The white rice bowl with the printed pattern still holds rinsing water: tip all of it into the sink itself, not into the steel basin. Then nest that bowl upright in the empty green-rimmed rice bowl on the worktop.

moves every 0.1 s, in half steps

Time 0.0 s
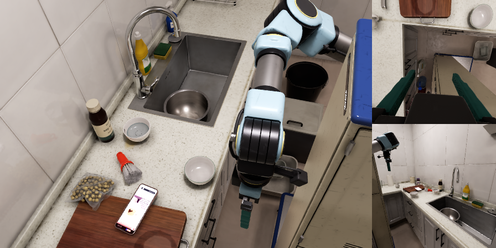C550 R527674330500600500534500594080e557611415

R502498501500500500460
R498500507500498500460
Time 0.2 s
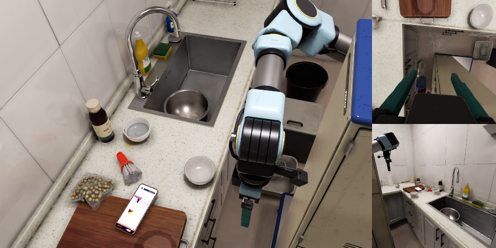C550 R527675330500600500533500594069e557611415

R492504515501496502460
R480512533501492502500
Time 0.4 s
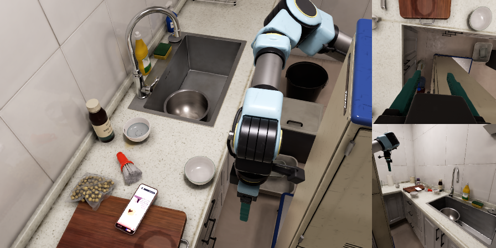C550 R525675332500600500531500595051e557611416

R470520550502486501500
R460528565503482503500e496522547
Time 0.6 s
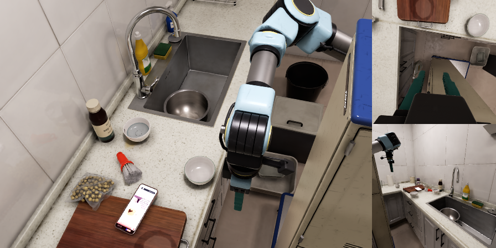C550 R521678338499600501525499597034e557613420

R452532575504478505500e497528555
R448534583504478505500e499526556
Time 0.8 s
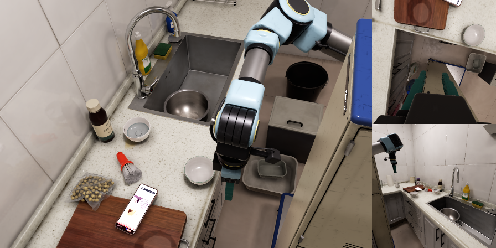C550 R515682347497600502517499599034e557616426

R448534583504478505500e502524553
R448534583504478505500e504524551
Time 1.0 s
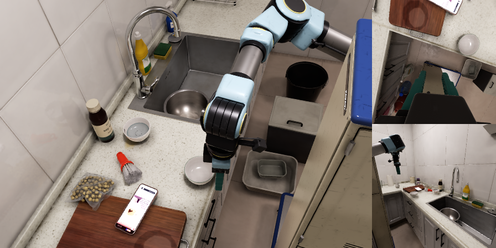C550 R509686356495600502509498600034e557618432

R448534583503476503500e504528551
R448532581504476505500e505528546
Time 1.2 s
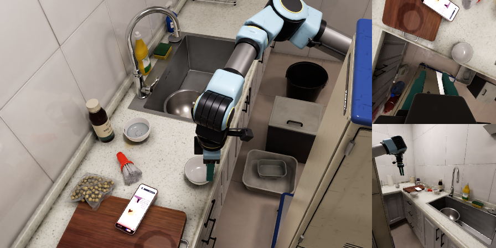C550 R503690365493600503499497600034e557622437

R446534583504478505500e506528544
R448534583504478505500e505528542
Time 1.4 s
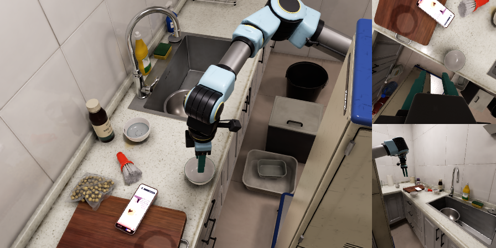C550 R497694374491600503491496600034e558625442

R450534580504476505500e507526540
R448534581504476505500e506530538
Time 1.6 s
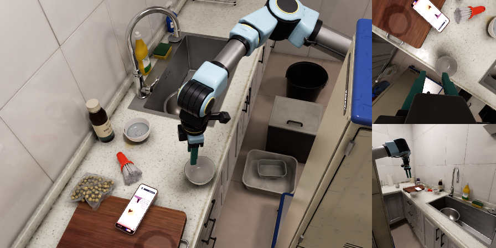C550 R491698383489599504482494598034e558628447

R448532581504478505500e505532534
R448532583504478505500e507532533
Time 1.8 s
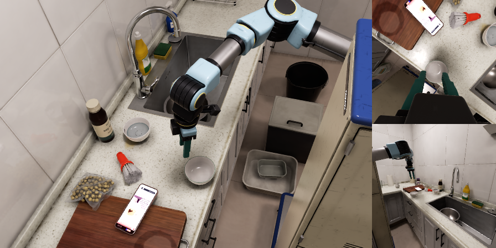C550 R485702392487599504474493596034e559632451

R450534580504478505500e506530528
R448534581504478505500e505532526
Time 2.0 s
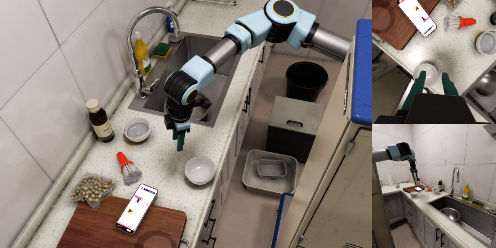C550 R479706401485599504465491593034e559635454

R446532581504476507500e504534524
R448534581504476505500e503538520
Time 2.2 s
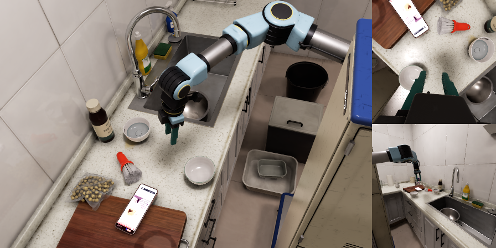C550 R473710410483598503457489590034e560639456

R449534578504478505500e499536513
R448534581504478507500e496534509
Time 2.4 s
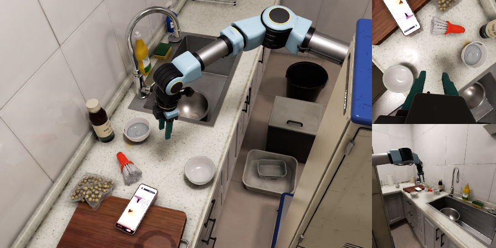C550 R467714419481598503450488586034e560644458

R448532581504478507500e495536505
R448532581504476505500e493536498
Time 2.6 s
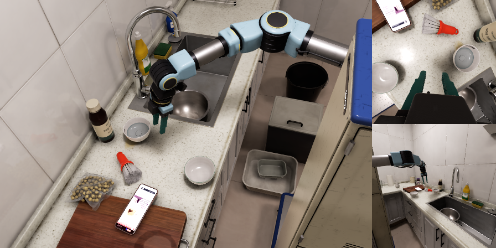C550 R461718428479598502443486581034e559648458

R449534578504476505500e487542491
R452538567504478505500
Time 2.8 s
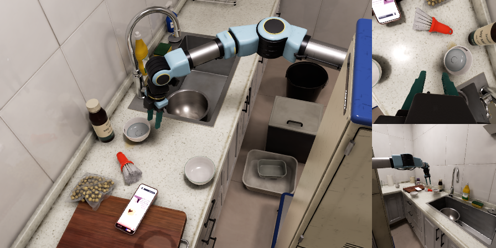C550 R455722437477597501436484575034e558652457

R457546554504478507500
R465550537504480507500
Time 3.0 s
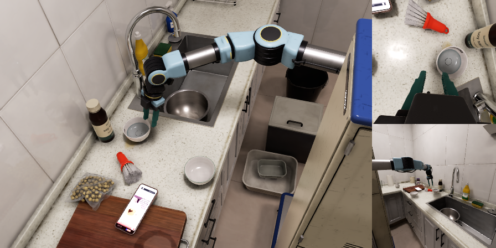C550 R451728443475597500430482569034e556657455

R474550520504484505500
R483542507503488503500
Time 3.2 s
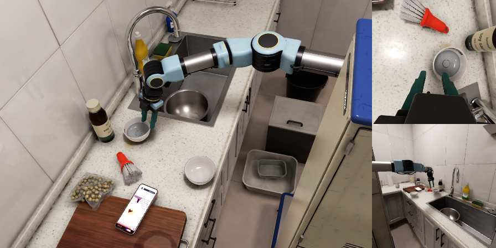C550 R448734444474597500427480565034e555661452

R490530501502492501500
R495516497501496502500
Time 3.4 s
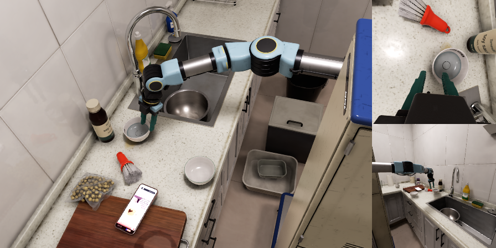C550 R447737444474596500425480563034e553664450

hold
hold
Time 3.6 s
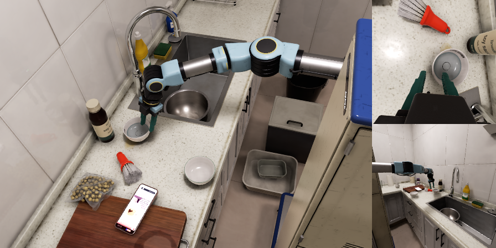C550 R447737444473596499425479563034e554664450

R502496499
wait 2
R502496499
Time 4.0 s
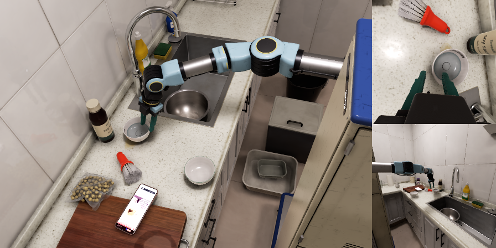C550 R447737444473596500425479563034e554664450

hold
R502496499
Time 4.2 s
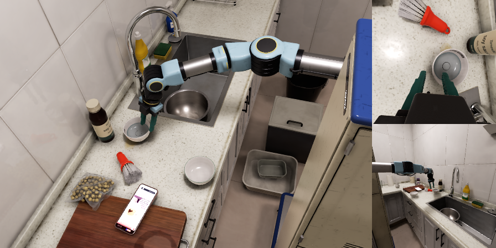C550 R447737444473596500425479563034e554664450

hold
hold
R500506500
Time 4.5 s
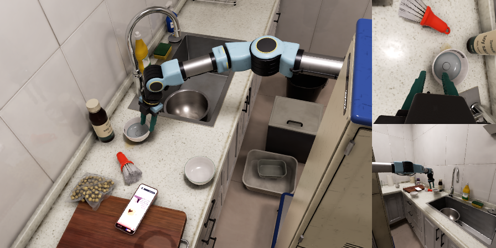C550 R447737444473596500425479563034e554664450

R498518499
R493534498
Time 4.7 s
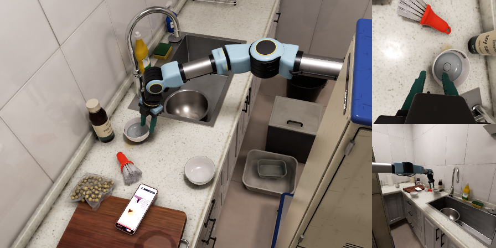C550 R447739444473596499425479563034e553665449

R491542496
R489542497
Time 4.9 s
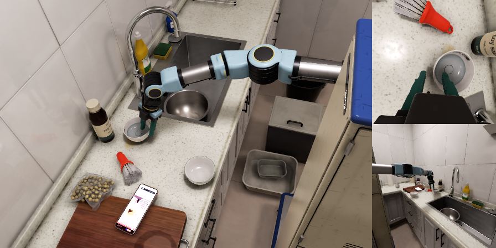C550 R445745443473596499425480563034e552668446

R491534498
R494524500
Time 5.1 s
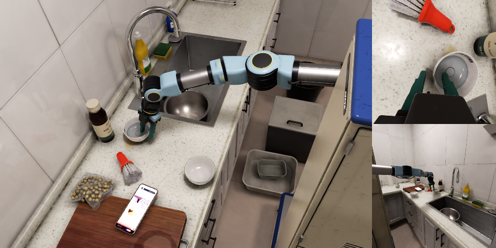C550 R444748443473596499425480563034e551671442

R496514501
hold
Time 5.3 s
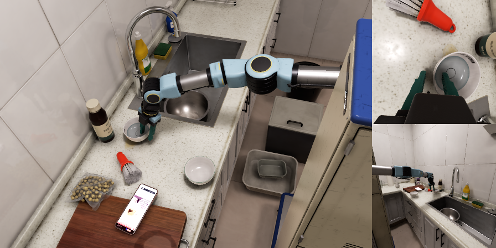C550 R444750443473596499425480563034e550673440

hold
hold
hold
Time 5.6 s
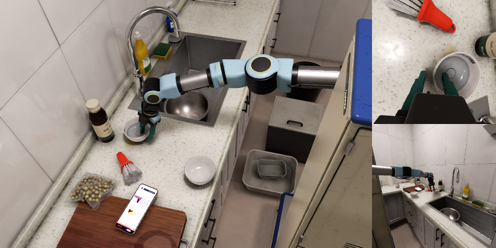C550 R444750443473596500425479563034e550673440

R502498499500500500466
hold
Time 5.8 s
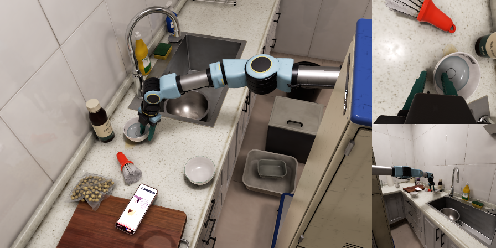C550 R444750443473596500425479563027e550673440

hold
hold
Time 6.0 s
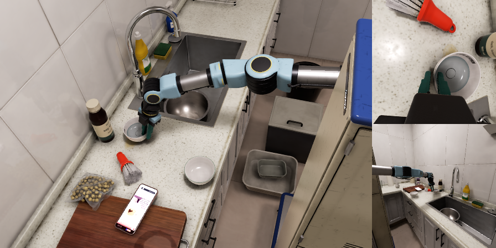C550 R444750443473596500425479563009e550673440

hold
hold
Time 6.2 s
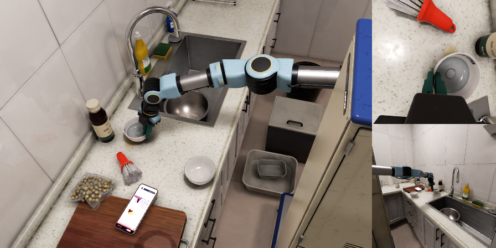C550 R444750443473596499425479563003e550673440

R502494499
R500490500
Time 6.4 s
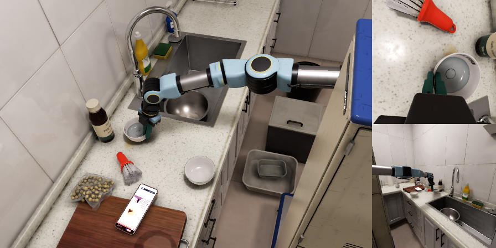C550 R444750443473596499425480563003e550673440

R501480502
R503468503e508486523
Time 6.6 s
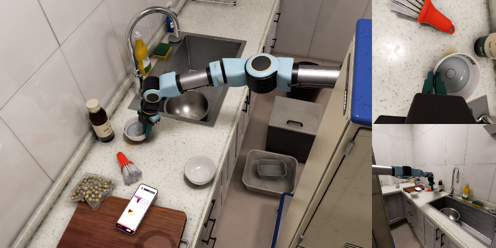C550 R444748443474596499425480563003e550672440

R507460510e511482532
R510458512
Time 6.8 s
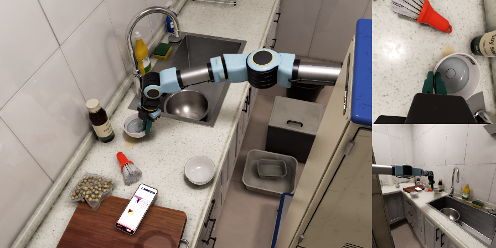C550 R445743444473596499425480563003e551670443

R510462514
R509472510
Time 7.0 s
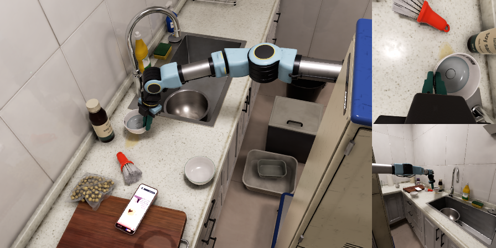C550 R446740446473596499425480563003e552667447

R505484505
R503490503
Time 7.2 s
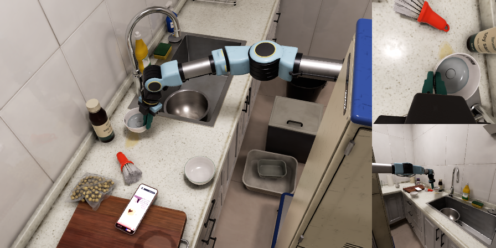C550 R446739446474596499425480563003e553666448

hold
hold
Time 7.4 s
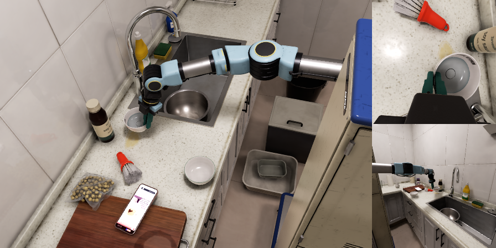C550 R446739446474596499425480563003e553666448

R500496500502500501500
hold
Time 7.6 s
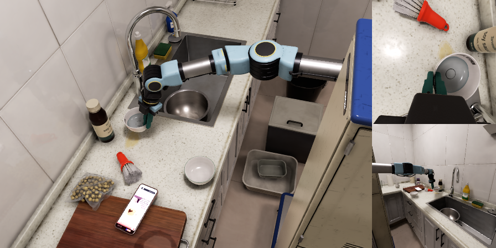C550 R446739446473596500425479563003e553666448

hold
R508496506
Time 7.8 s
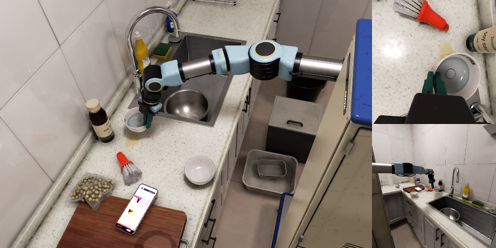C550 R446739446473596500425479563003e553666448

R514496513
R524496527
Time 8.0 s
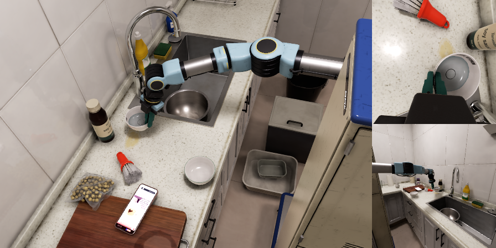C550 R448739448473596500425479562003e554666451

R535496538
R549496551e548494576
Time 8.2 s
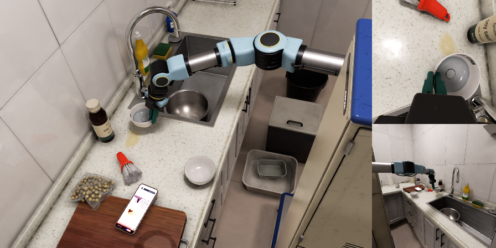C550 R452738453473596500425479563003e558664458

R560496560
R570496572500502500500
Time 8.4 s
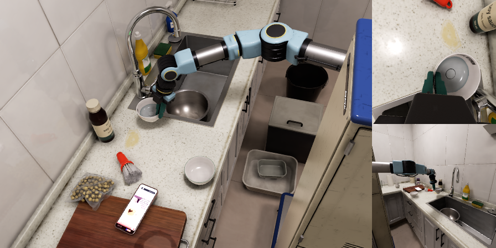C550 R459738461473596500425479563003e564664467

R573496577
R574496581e571492576
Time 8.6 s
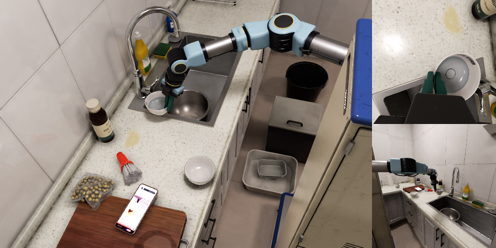C550 R467738470473596501426479563003e571662476

R576494581e571500569
R576494581e573496563
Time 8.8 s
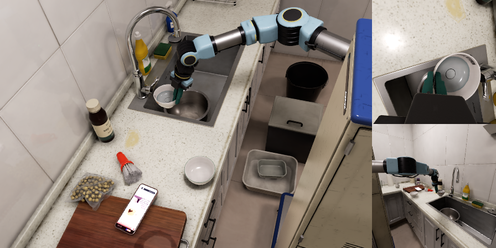C550 R476738479473596500426479563003e580662484

R576494579e571494555
R574498579500502500500
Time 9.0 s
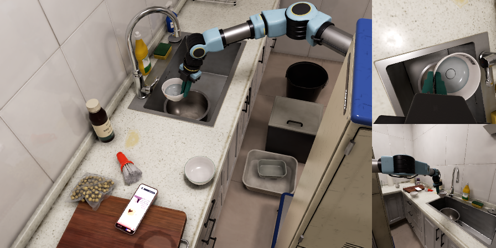C550 R484738488473596500426479563003e588661490

R572498582
R571498584e568498537
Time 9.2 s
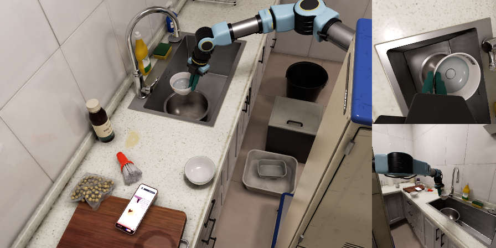C550 R492738497473596500426479564003e596660495

R567498585e563508532
R563500586e555508526
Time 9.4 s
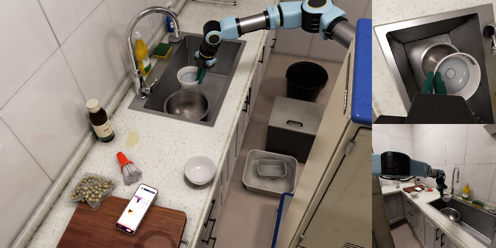C550 R499738507473596500426479564003e603661498

R562502589
R561506591502502499500e542510517
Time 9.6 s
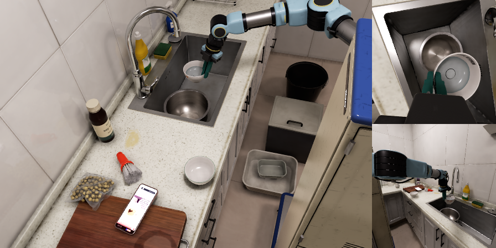C550 R506739517473596500426479564003e609661501

R557504594e541516513
R557504592
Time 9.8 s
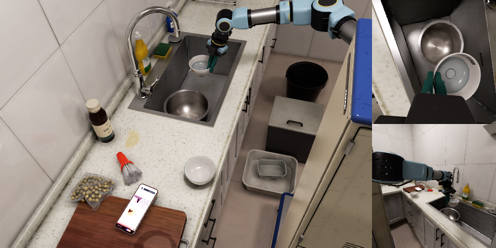C550 R512740527474596501426479564003e613664502

R555504593
R555504593e521516507
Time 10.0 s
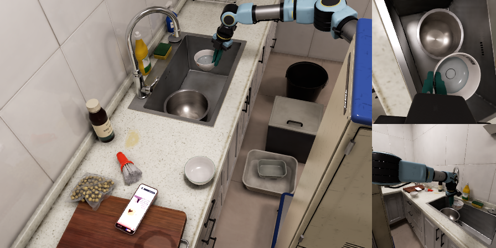C550 R518741538474596501426479564003e616664503

R555504593
R551504586502502501500
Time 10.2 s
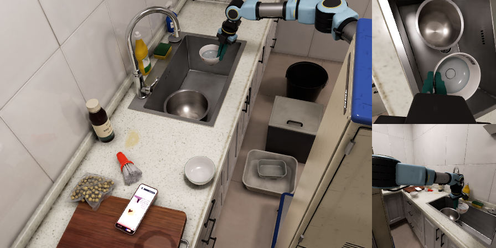C550 R524742548473596501426479564003e618667503

R547504578
R539502564502502499500
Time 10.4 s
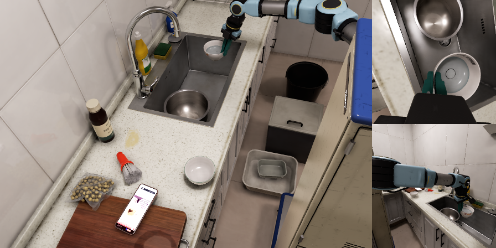C550 R529743556473596501427479565003e618667503

R530500548
R521500531
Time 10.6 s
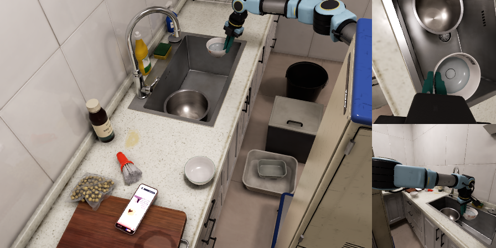C550 R531743561474597501427479565003e617668503

R514498519
R505496509
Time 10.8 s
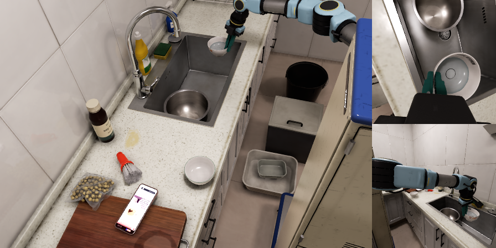C550 R533743563474597501427479565003e616669503

R501496504
hold
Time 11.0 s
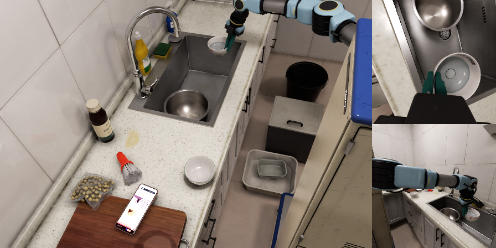C550 R532744563474597501427479565003e616669503

hold
hold
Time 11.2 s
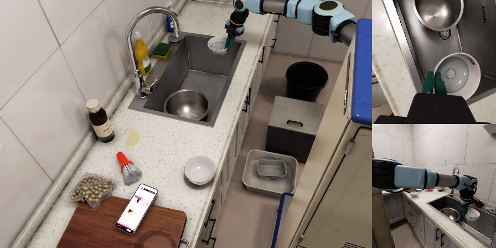C550 R532744563474597501427479565003e616669503

hold
hold
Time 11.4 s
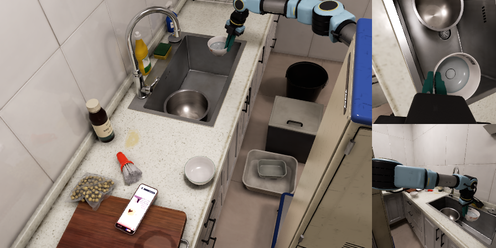C550 R532744563474597501427479565003e616669503

hold
hold
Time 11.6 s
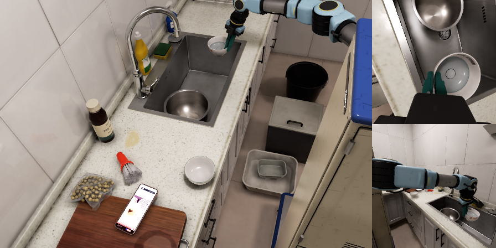C550 R532744563474597501427479565003e616669503

R501498504504500499500
R503500510509498493500e491504496
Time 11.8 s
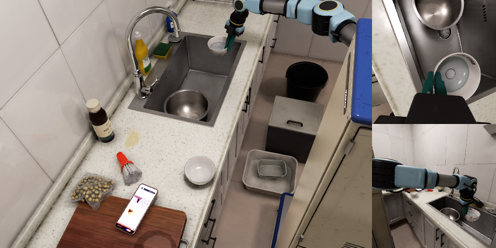C550 R533744564475597503427479565003e615669503

R507502517515496487500
R509504525522496483500
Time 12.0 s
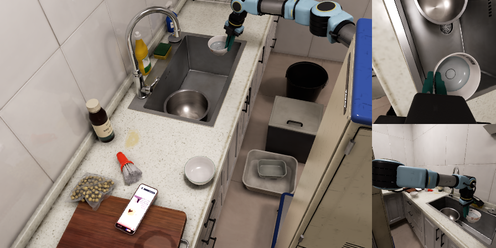C550 R534745566481598509424480562003e613669502

R510504528526496480500
R508502529527494478500
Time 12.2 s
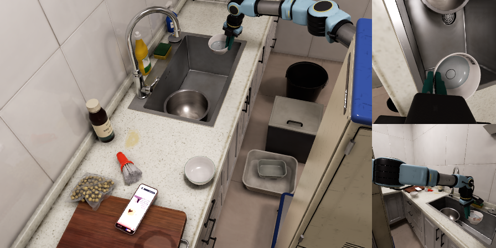C550 R535746569489598518422480559003e611668501

R509502526529494477500
R506500523529496477500
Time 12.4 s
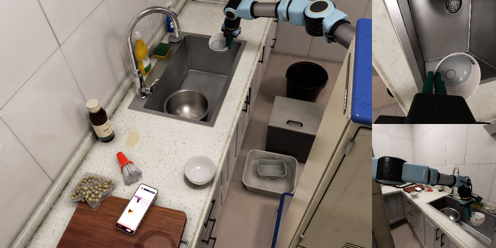C550 R536746572497596529419481555003e608666500

R505496519528496480500
R502494514526496480500
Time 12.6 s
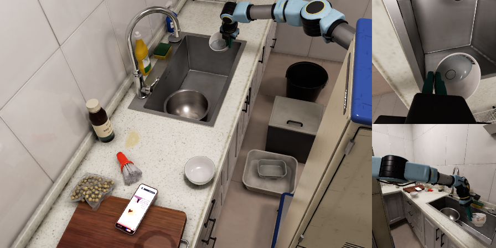C550 R536746575504592538417482552003e605665499

R501492510526496480500
R500490506526494482500
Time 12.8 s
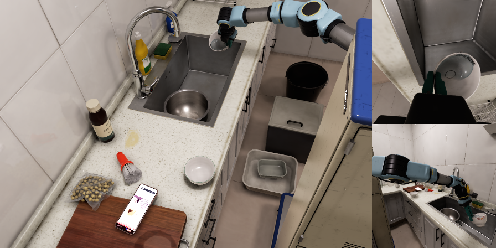C550 R536746576510588547414483549003e602665498

R501486502524494483500
R498486499524496483500e481500493
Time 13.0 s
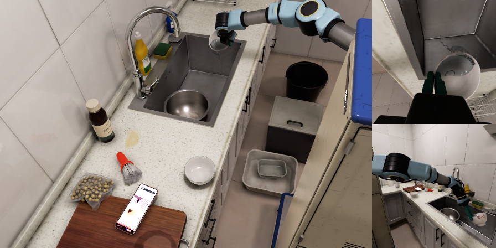C550 R536745576515582555412485546003e600663497

R495486495524496483500
R496486495524496483500
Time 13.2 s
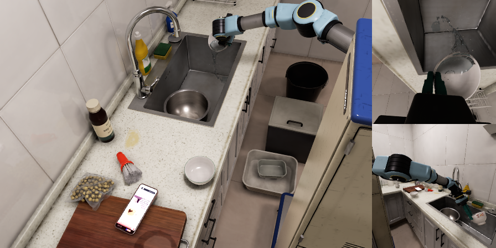C550 R535744575519575563411487543003e598664496

R496482495527496484500
R493486491526496482500
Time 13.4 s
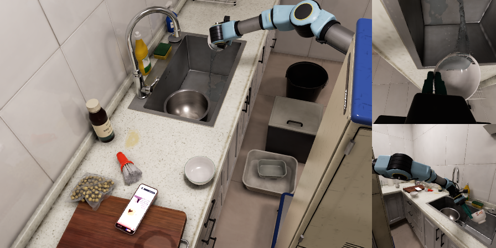C550 R535742575522567571409488540003e595663494

R496486493526496482500
R493488491526496482500
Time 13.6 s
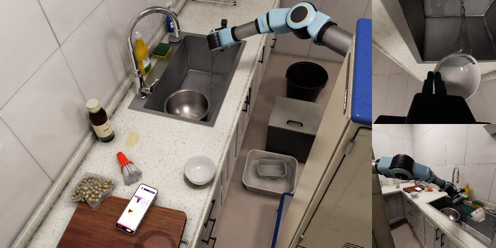C550 R534741574526558577408491538003e592663492

R493488491528496482500e470522481
R493486490532496481500
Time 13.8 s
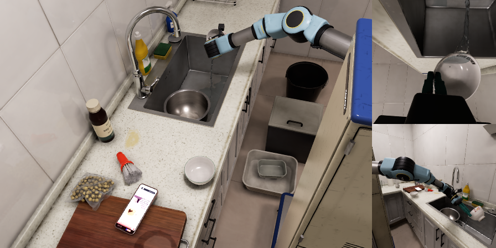C550 R533740573528548583407493536003e589665490

R493486490532494481500
R492486488532494481500
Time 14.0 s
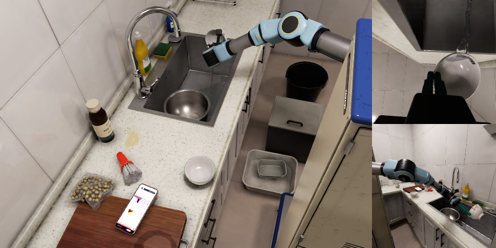C550 R532739572529535589406496532003e585667488

R494482487532496481500
R492480488533496483500
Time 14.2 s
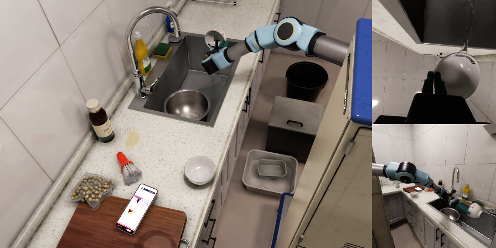C550 R531737571530522593405499531003e582670485

R492482488531496483500
R494486487527496484500
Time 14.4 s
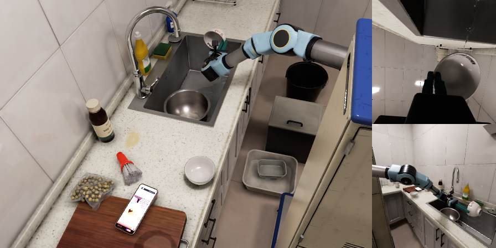C550 R530735570529509595404502529003e579674482

R495488491520496490500
R498490494513498494500
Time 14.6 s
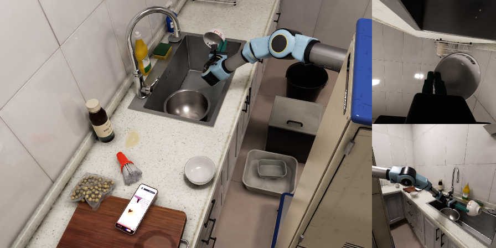C550 R530735569528502596404503528003e577676480

R499492496507500496500
Re504508501
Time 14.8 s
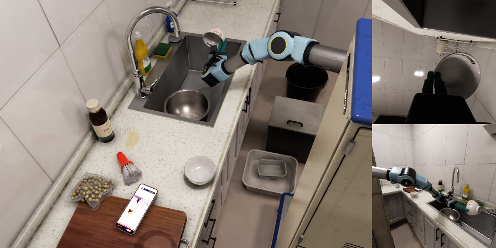C550 R530734568528500596404504528003e576677479

R502498499
hold
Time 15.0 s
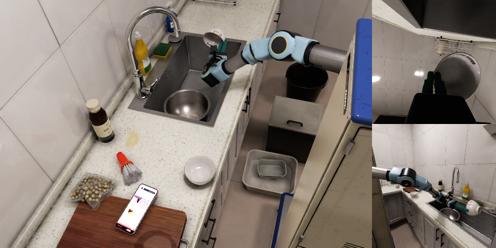C550 R530734569528500596404504528003e577678479

hold
R502498499497500503500
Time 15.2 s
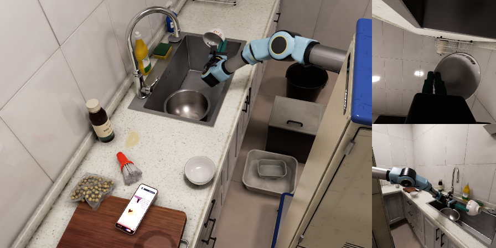C550 R530734568528500596404504528003e577678479

R501500498493500506500
R503500497486502510500
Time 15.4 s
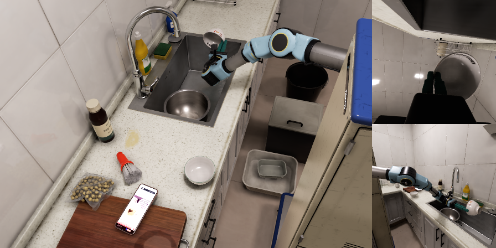C550 R530735568528505596404502528003e578676480

R503502495478504512500
R502498493475506515500
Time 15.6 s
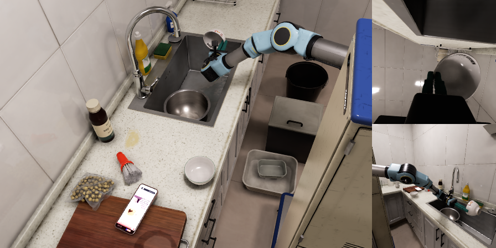C550 R530735568529515594405500530003e579672482

R500500485472504518500
R498500471468504519500
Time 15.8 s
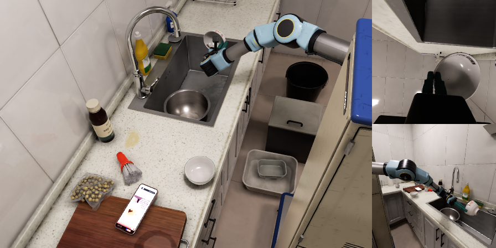C550 R530735566529528591405497531003e581667485

R496496455469504521500
R493492431472504520500e531448522
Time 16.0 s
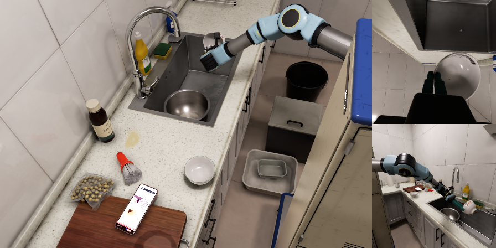C550 R529735560528541587406494533003e584660487

R490486411472504520500e529454521
R487486400472504520500e527454515
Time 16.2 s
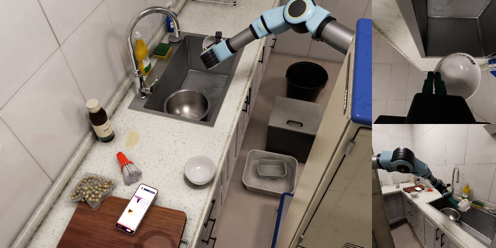C550 R528734549525552581407490535003e588655490

R485486394472504520500e522458511
R486484390474504520500e519462507
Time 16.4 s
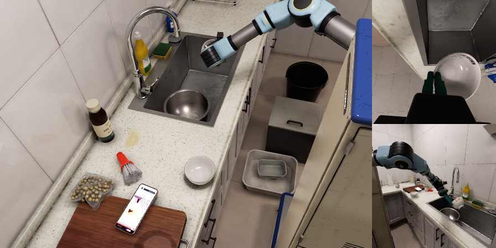C550 R526732537522562575408487537003e591650491

R485484388474504520500e521468507
R486486390472504520500e519476507
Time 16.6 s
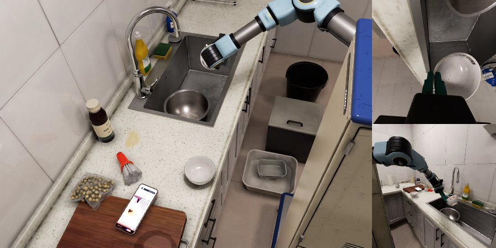C550 R525731525518571568410484540003e593646492

R484484388470504521500e519480507
R484484388472504520500e516484506
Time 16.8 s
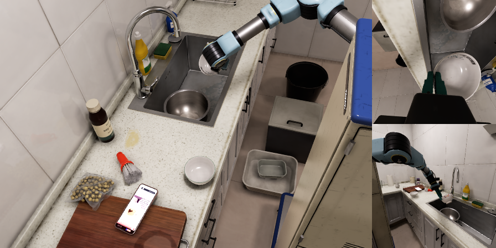C550 R523729513513579559411482543003e595643493

R483484386472504520500e514490506
R484486388472504518500e512494505
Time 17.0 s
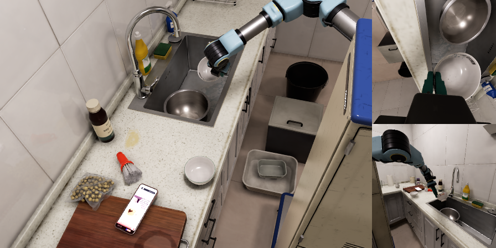C550 R521727500507586550413480546003e597642493

R484486388474504518500e507500504
R484490388478504517500e502502501
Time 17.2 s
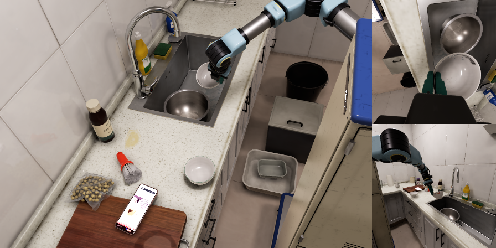C550 R519726488502591542415479549003e598642494

R485494386480502516500e493508498
R483496386481502514500e486512496
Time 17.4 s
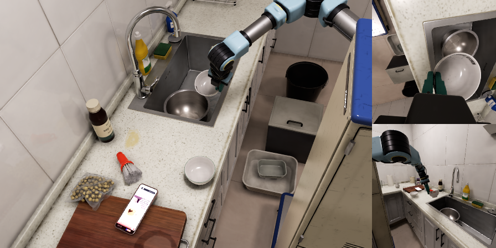C550 R518726476497594535417479551003e597642493

R483498386481502514500e481512493
R483498386481502514500e479516491
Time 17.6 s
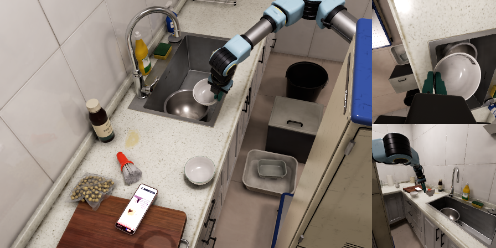C550 R516726463493596528418478553003e595644493

R484498390483502513500e476518490
R484498388483502513500e471516485
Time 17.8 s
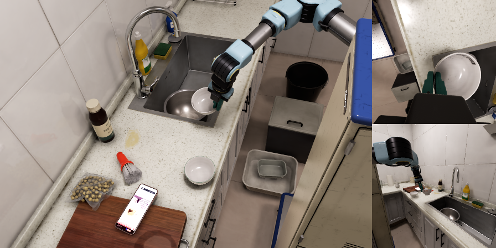C550 R514725451488597522420478556003e593646491

R484498388483502513500e468514482
R486496390483502513500e468518482
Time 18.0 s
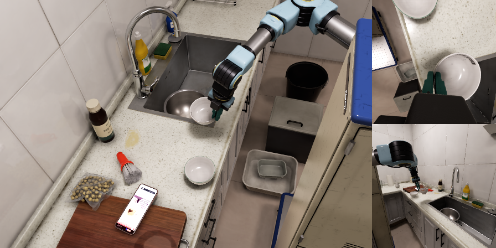C550 R512726439484598515421478558003e589647489

R485496388483502513500e468522482
R484498390482502511500e462522475
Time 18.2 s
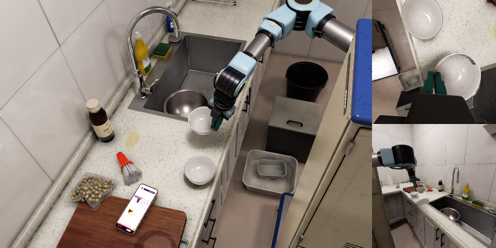C550 R511726426480598509423479560003e585650487

R484498390484502511500e459522472
R485500394488502510500e455520467
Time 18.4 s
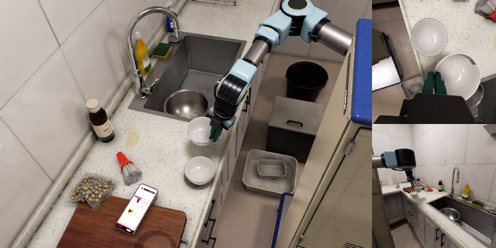C550 R509725414476597504424479562003e580652484

R486506396492500508500e448518456
R489508408495500505500
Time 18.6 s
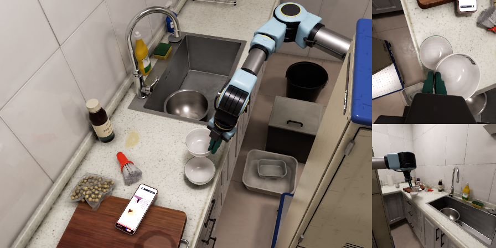C550 R507726403474597501425479562003e575654479

R491510424
R494508450
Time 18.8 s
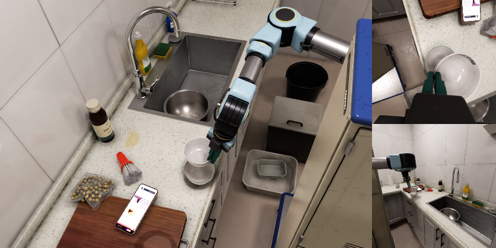C550 R506728395474597501425479563003e569654473

R497504468e483512482
R498500486e495508495
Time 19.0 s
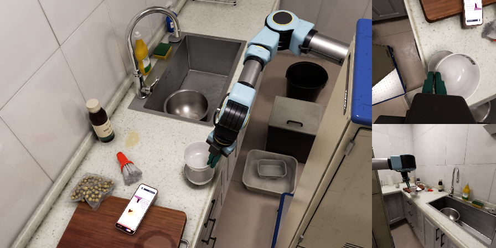C550 R506729393474597500425479563003e567656471

hold
hold
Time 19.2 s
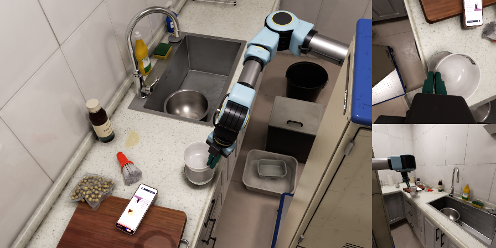C550 R506729393474596500425479563003e567656470

R502496499
R502498499
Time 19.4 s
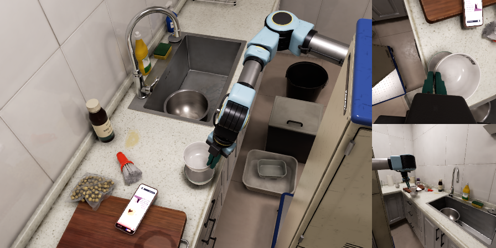C550 R506728392474596501425479563003e567656470

R502506499
R500518500
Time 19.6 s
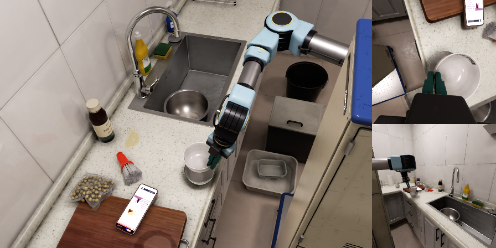C550 R506730392474597501425479563003e567656470

R498532499
R499544498500500500500
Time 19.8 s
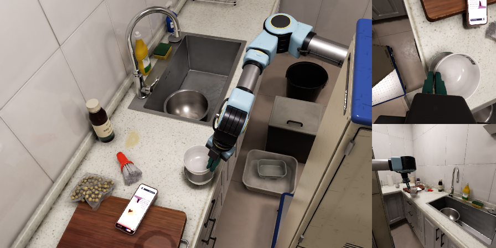C550 R506734392474597501425479563003e566658470

R501546498
R500540500
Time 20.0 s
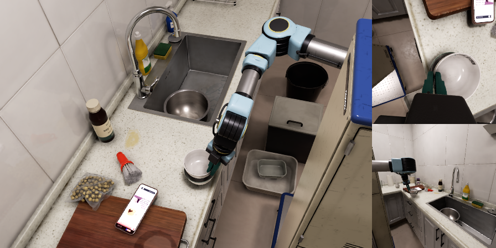C550 R506740392474597500425480563003e566660469

R500528500
R501518502e503526503
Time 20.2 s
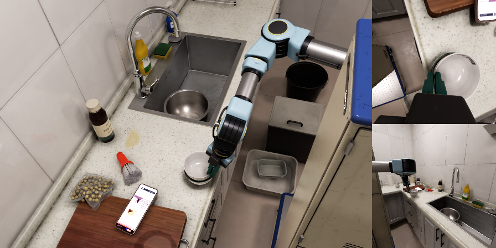C550 R505743392474597500425479563003e565662469

R502510499
R502504499
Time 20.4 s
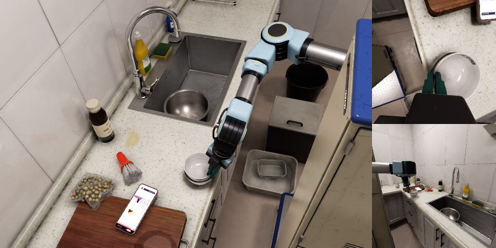C550 R506744392474597500425480563003e566665469

R502500499
hold
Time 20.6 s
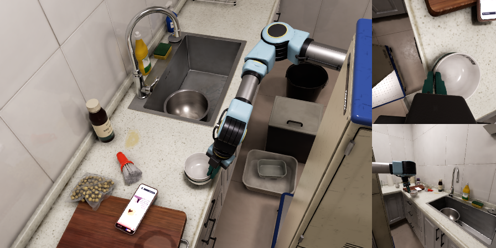C550 R506744392474597500425479563003e566665469

hold
hold
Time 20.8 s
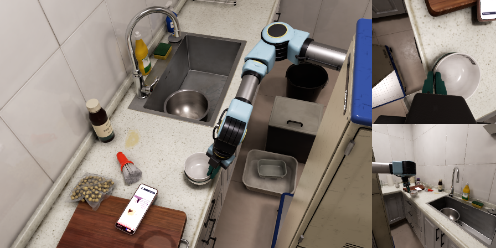C550 R506744392474597500425480563003e566665469

R500500500
R500502500
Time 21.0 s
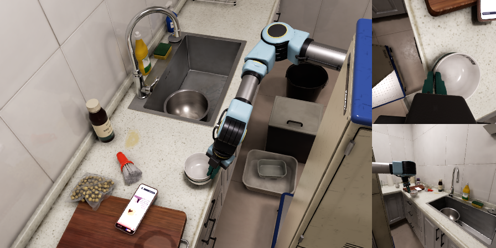C550 R505744392474597500425480563003e566665469

hold
R502498499
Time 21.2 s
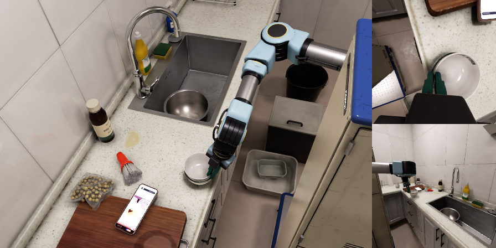C550 R506744392474597501425479563003e566665469

hold
hold
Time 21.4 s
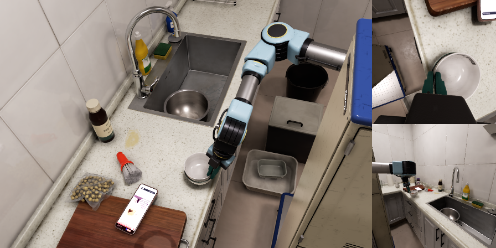C550 R506744392474597501425479563003e566665469

hold
hold
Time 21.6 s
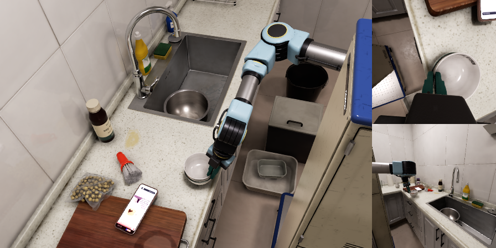C550 R506744392474597501425479563003e566665469

hold
R500498500500500500531
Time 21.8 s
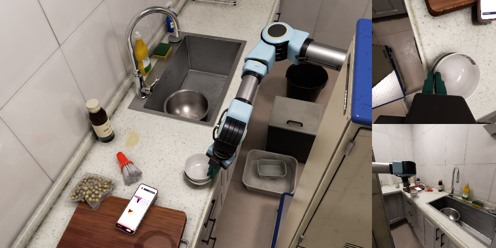C550 R506744392474597501425479563004e566665469

hold
R502498499
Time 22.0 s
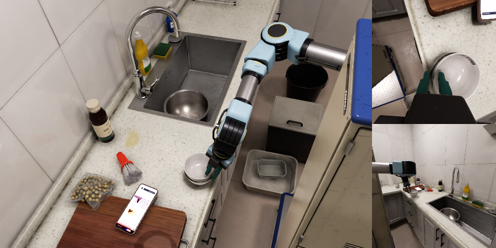C550 R505744392474597500425479563022e565665469

hold
hold
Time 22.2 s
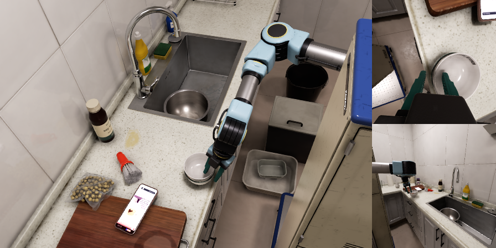C550 R506744392474597501425479563034e566665469

hold
R502496501
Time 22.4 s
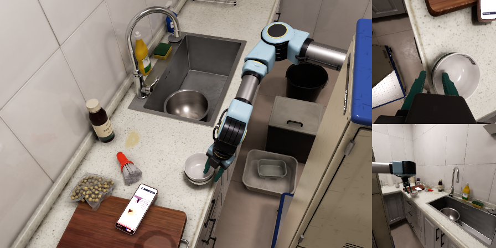C550 R506744392474597501425479563034e566665469

R504486501
R508474500
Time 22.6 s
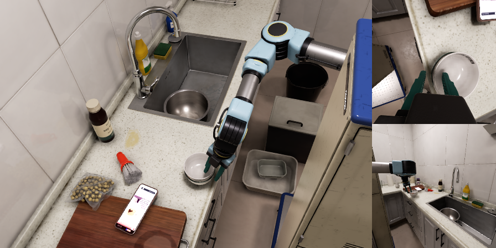C550 R506743392474597500425479563034e566664469

R512456499
R516440498e506466507
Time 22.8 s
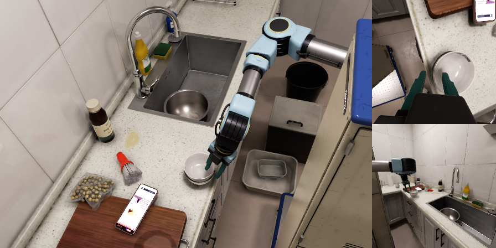C550 R508737392474597500425479563034e566661470

R521428494e505462505
R523422492e508454506
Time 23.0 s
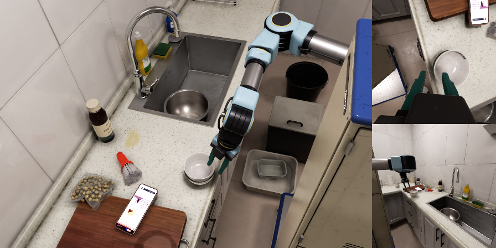C550 R510729391474596500425479563034e567657471

R522420490e507450502
R520426488e503458497
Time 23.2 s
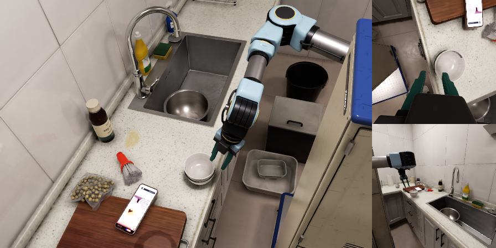C550 R512720390473596500425479563034e568651471

R514446492
R509470495
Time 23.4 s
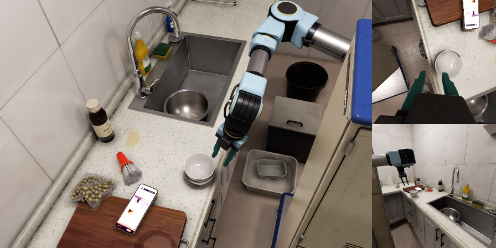C550 R514715389474596500425479563034e568648471

R504486499
hold
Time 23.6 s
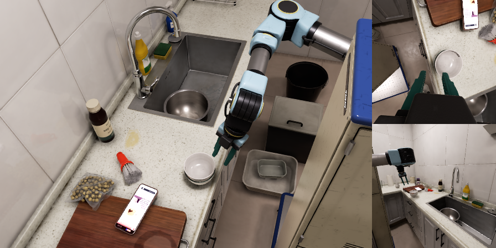C550 R514714389474597501425479563034e568646471

hold
hold
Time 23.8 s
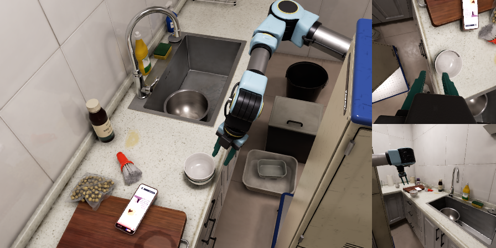C550 R514714389474597500425479563034e568646471

hold
hold
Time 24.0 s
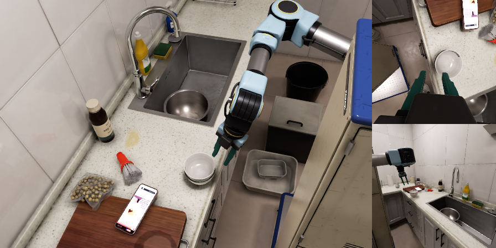C550 R514714389474597500425479563034e568646471

R502500499
hold
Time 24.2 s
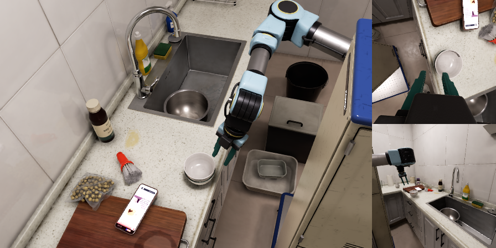C550 R514715389474597500425479563034e568646471

hold
R502498501
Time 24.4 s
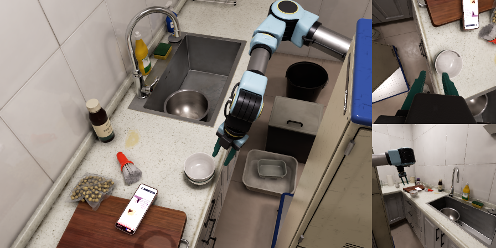C550 R514715389474597500425479563034e568646471

hold
hold
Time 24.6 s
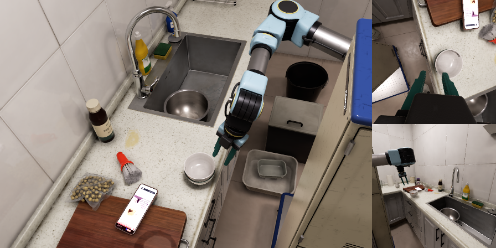C550 R514715389474597500425479563034e568646471

hold
hold
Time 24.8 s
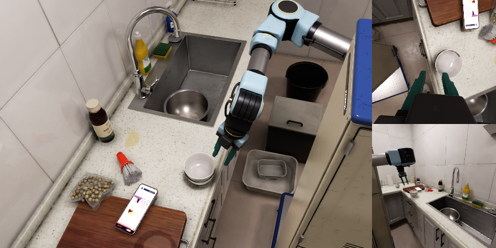C550 R514715389474597500425479563034e568646471

hold
hold
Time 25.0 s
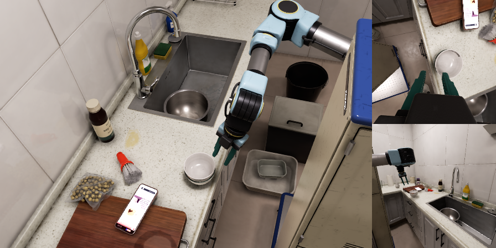C550 R514715389474597500425479563034e568646471

hold
hold
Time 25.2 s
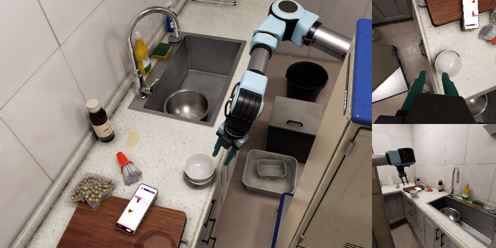C550 R514715389474597500425479563034e568646471

hold
hold
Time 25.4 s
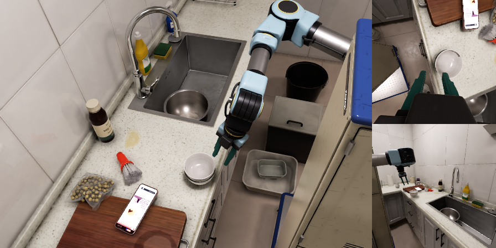C550 R514715389474597500425479563034e568646471

hold
hold
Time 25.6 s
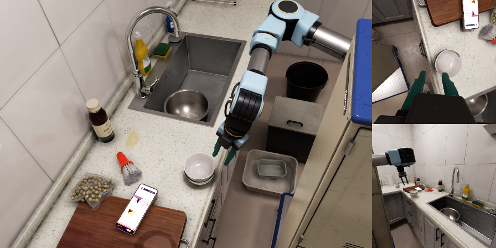C550 R514715389474597500425479563034e568646471

done
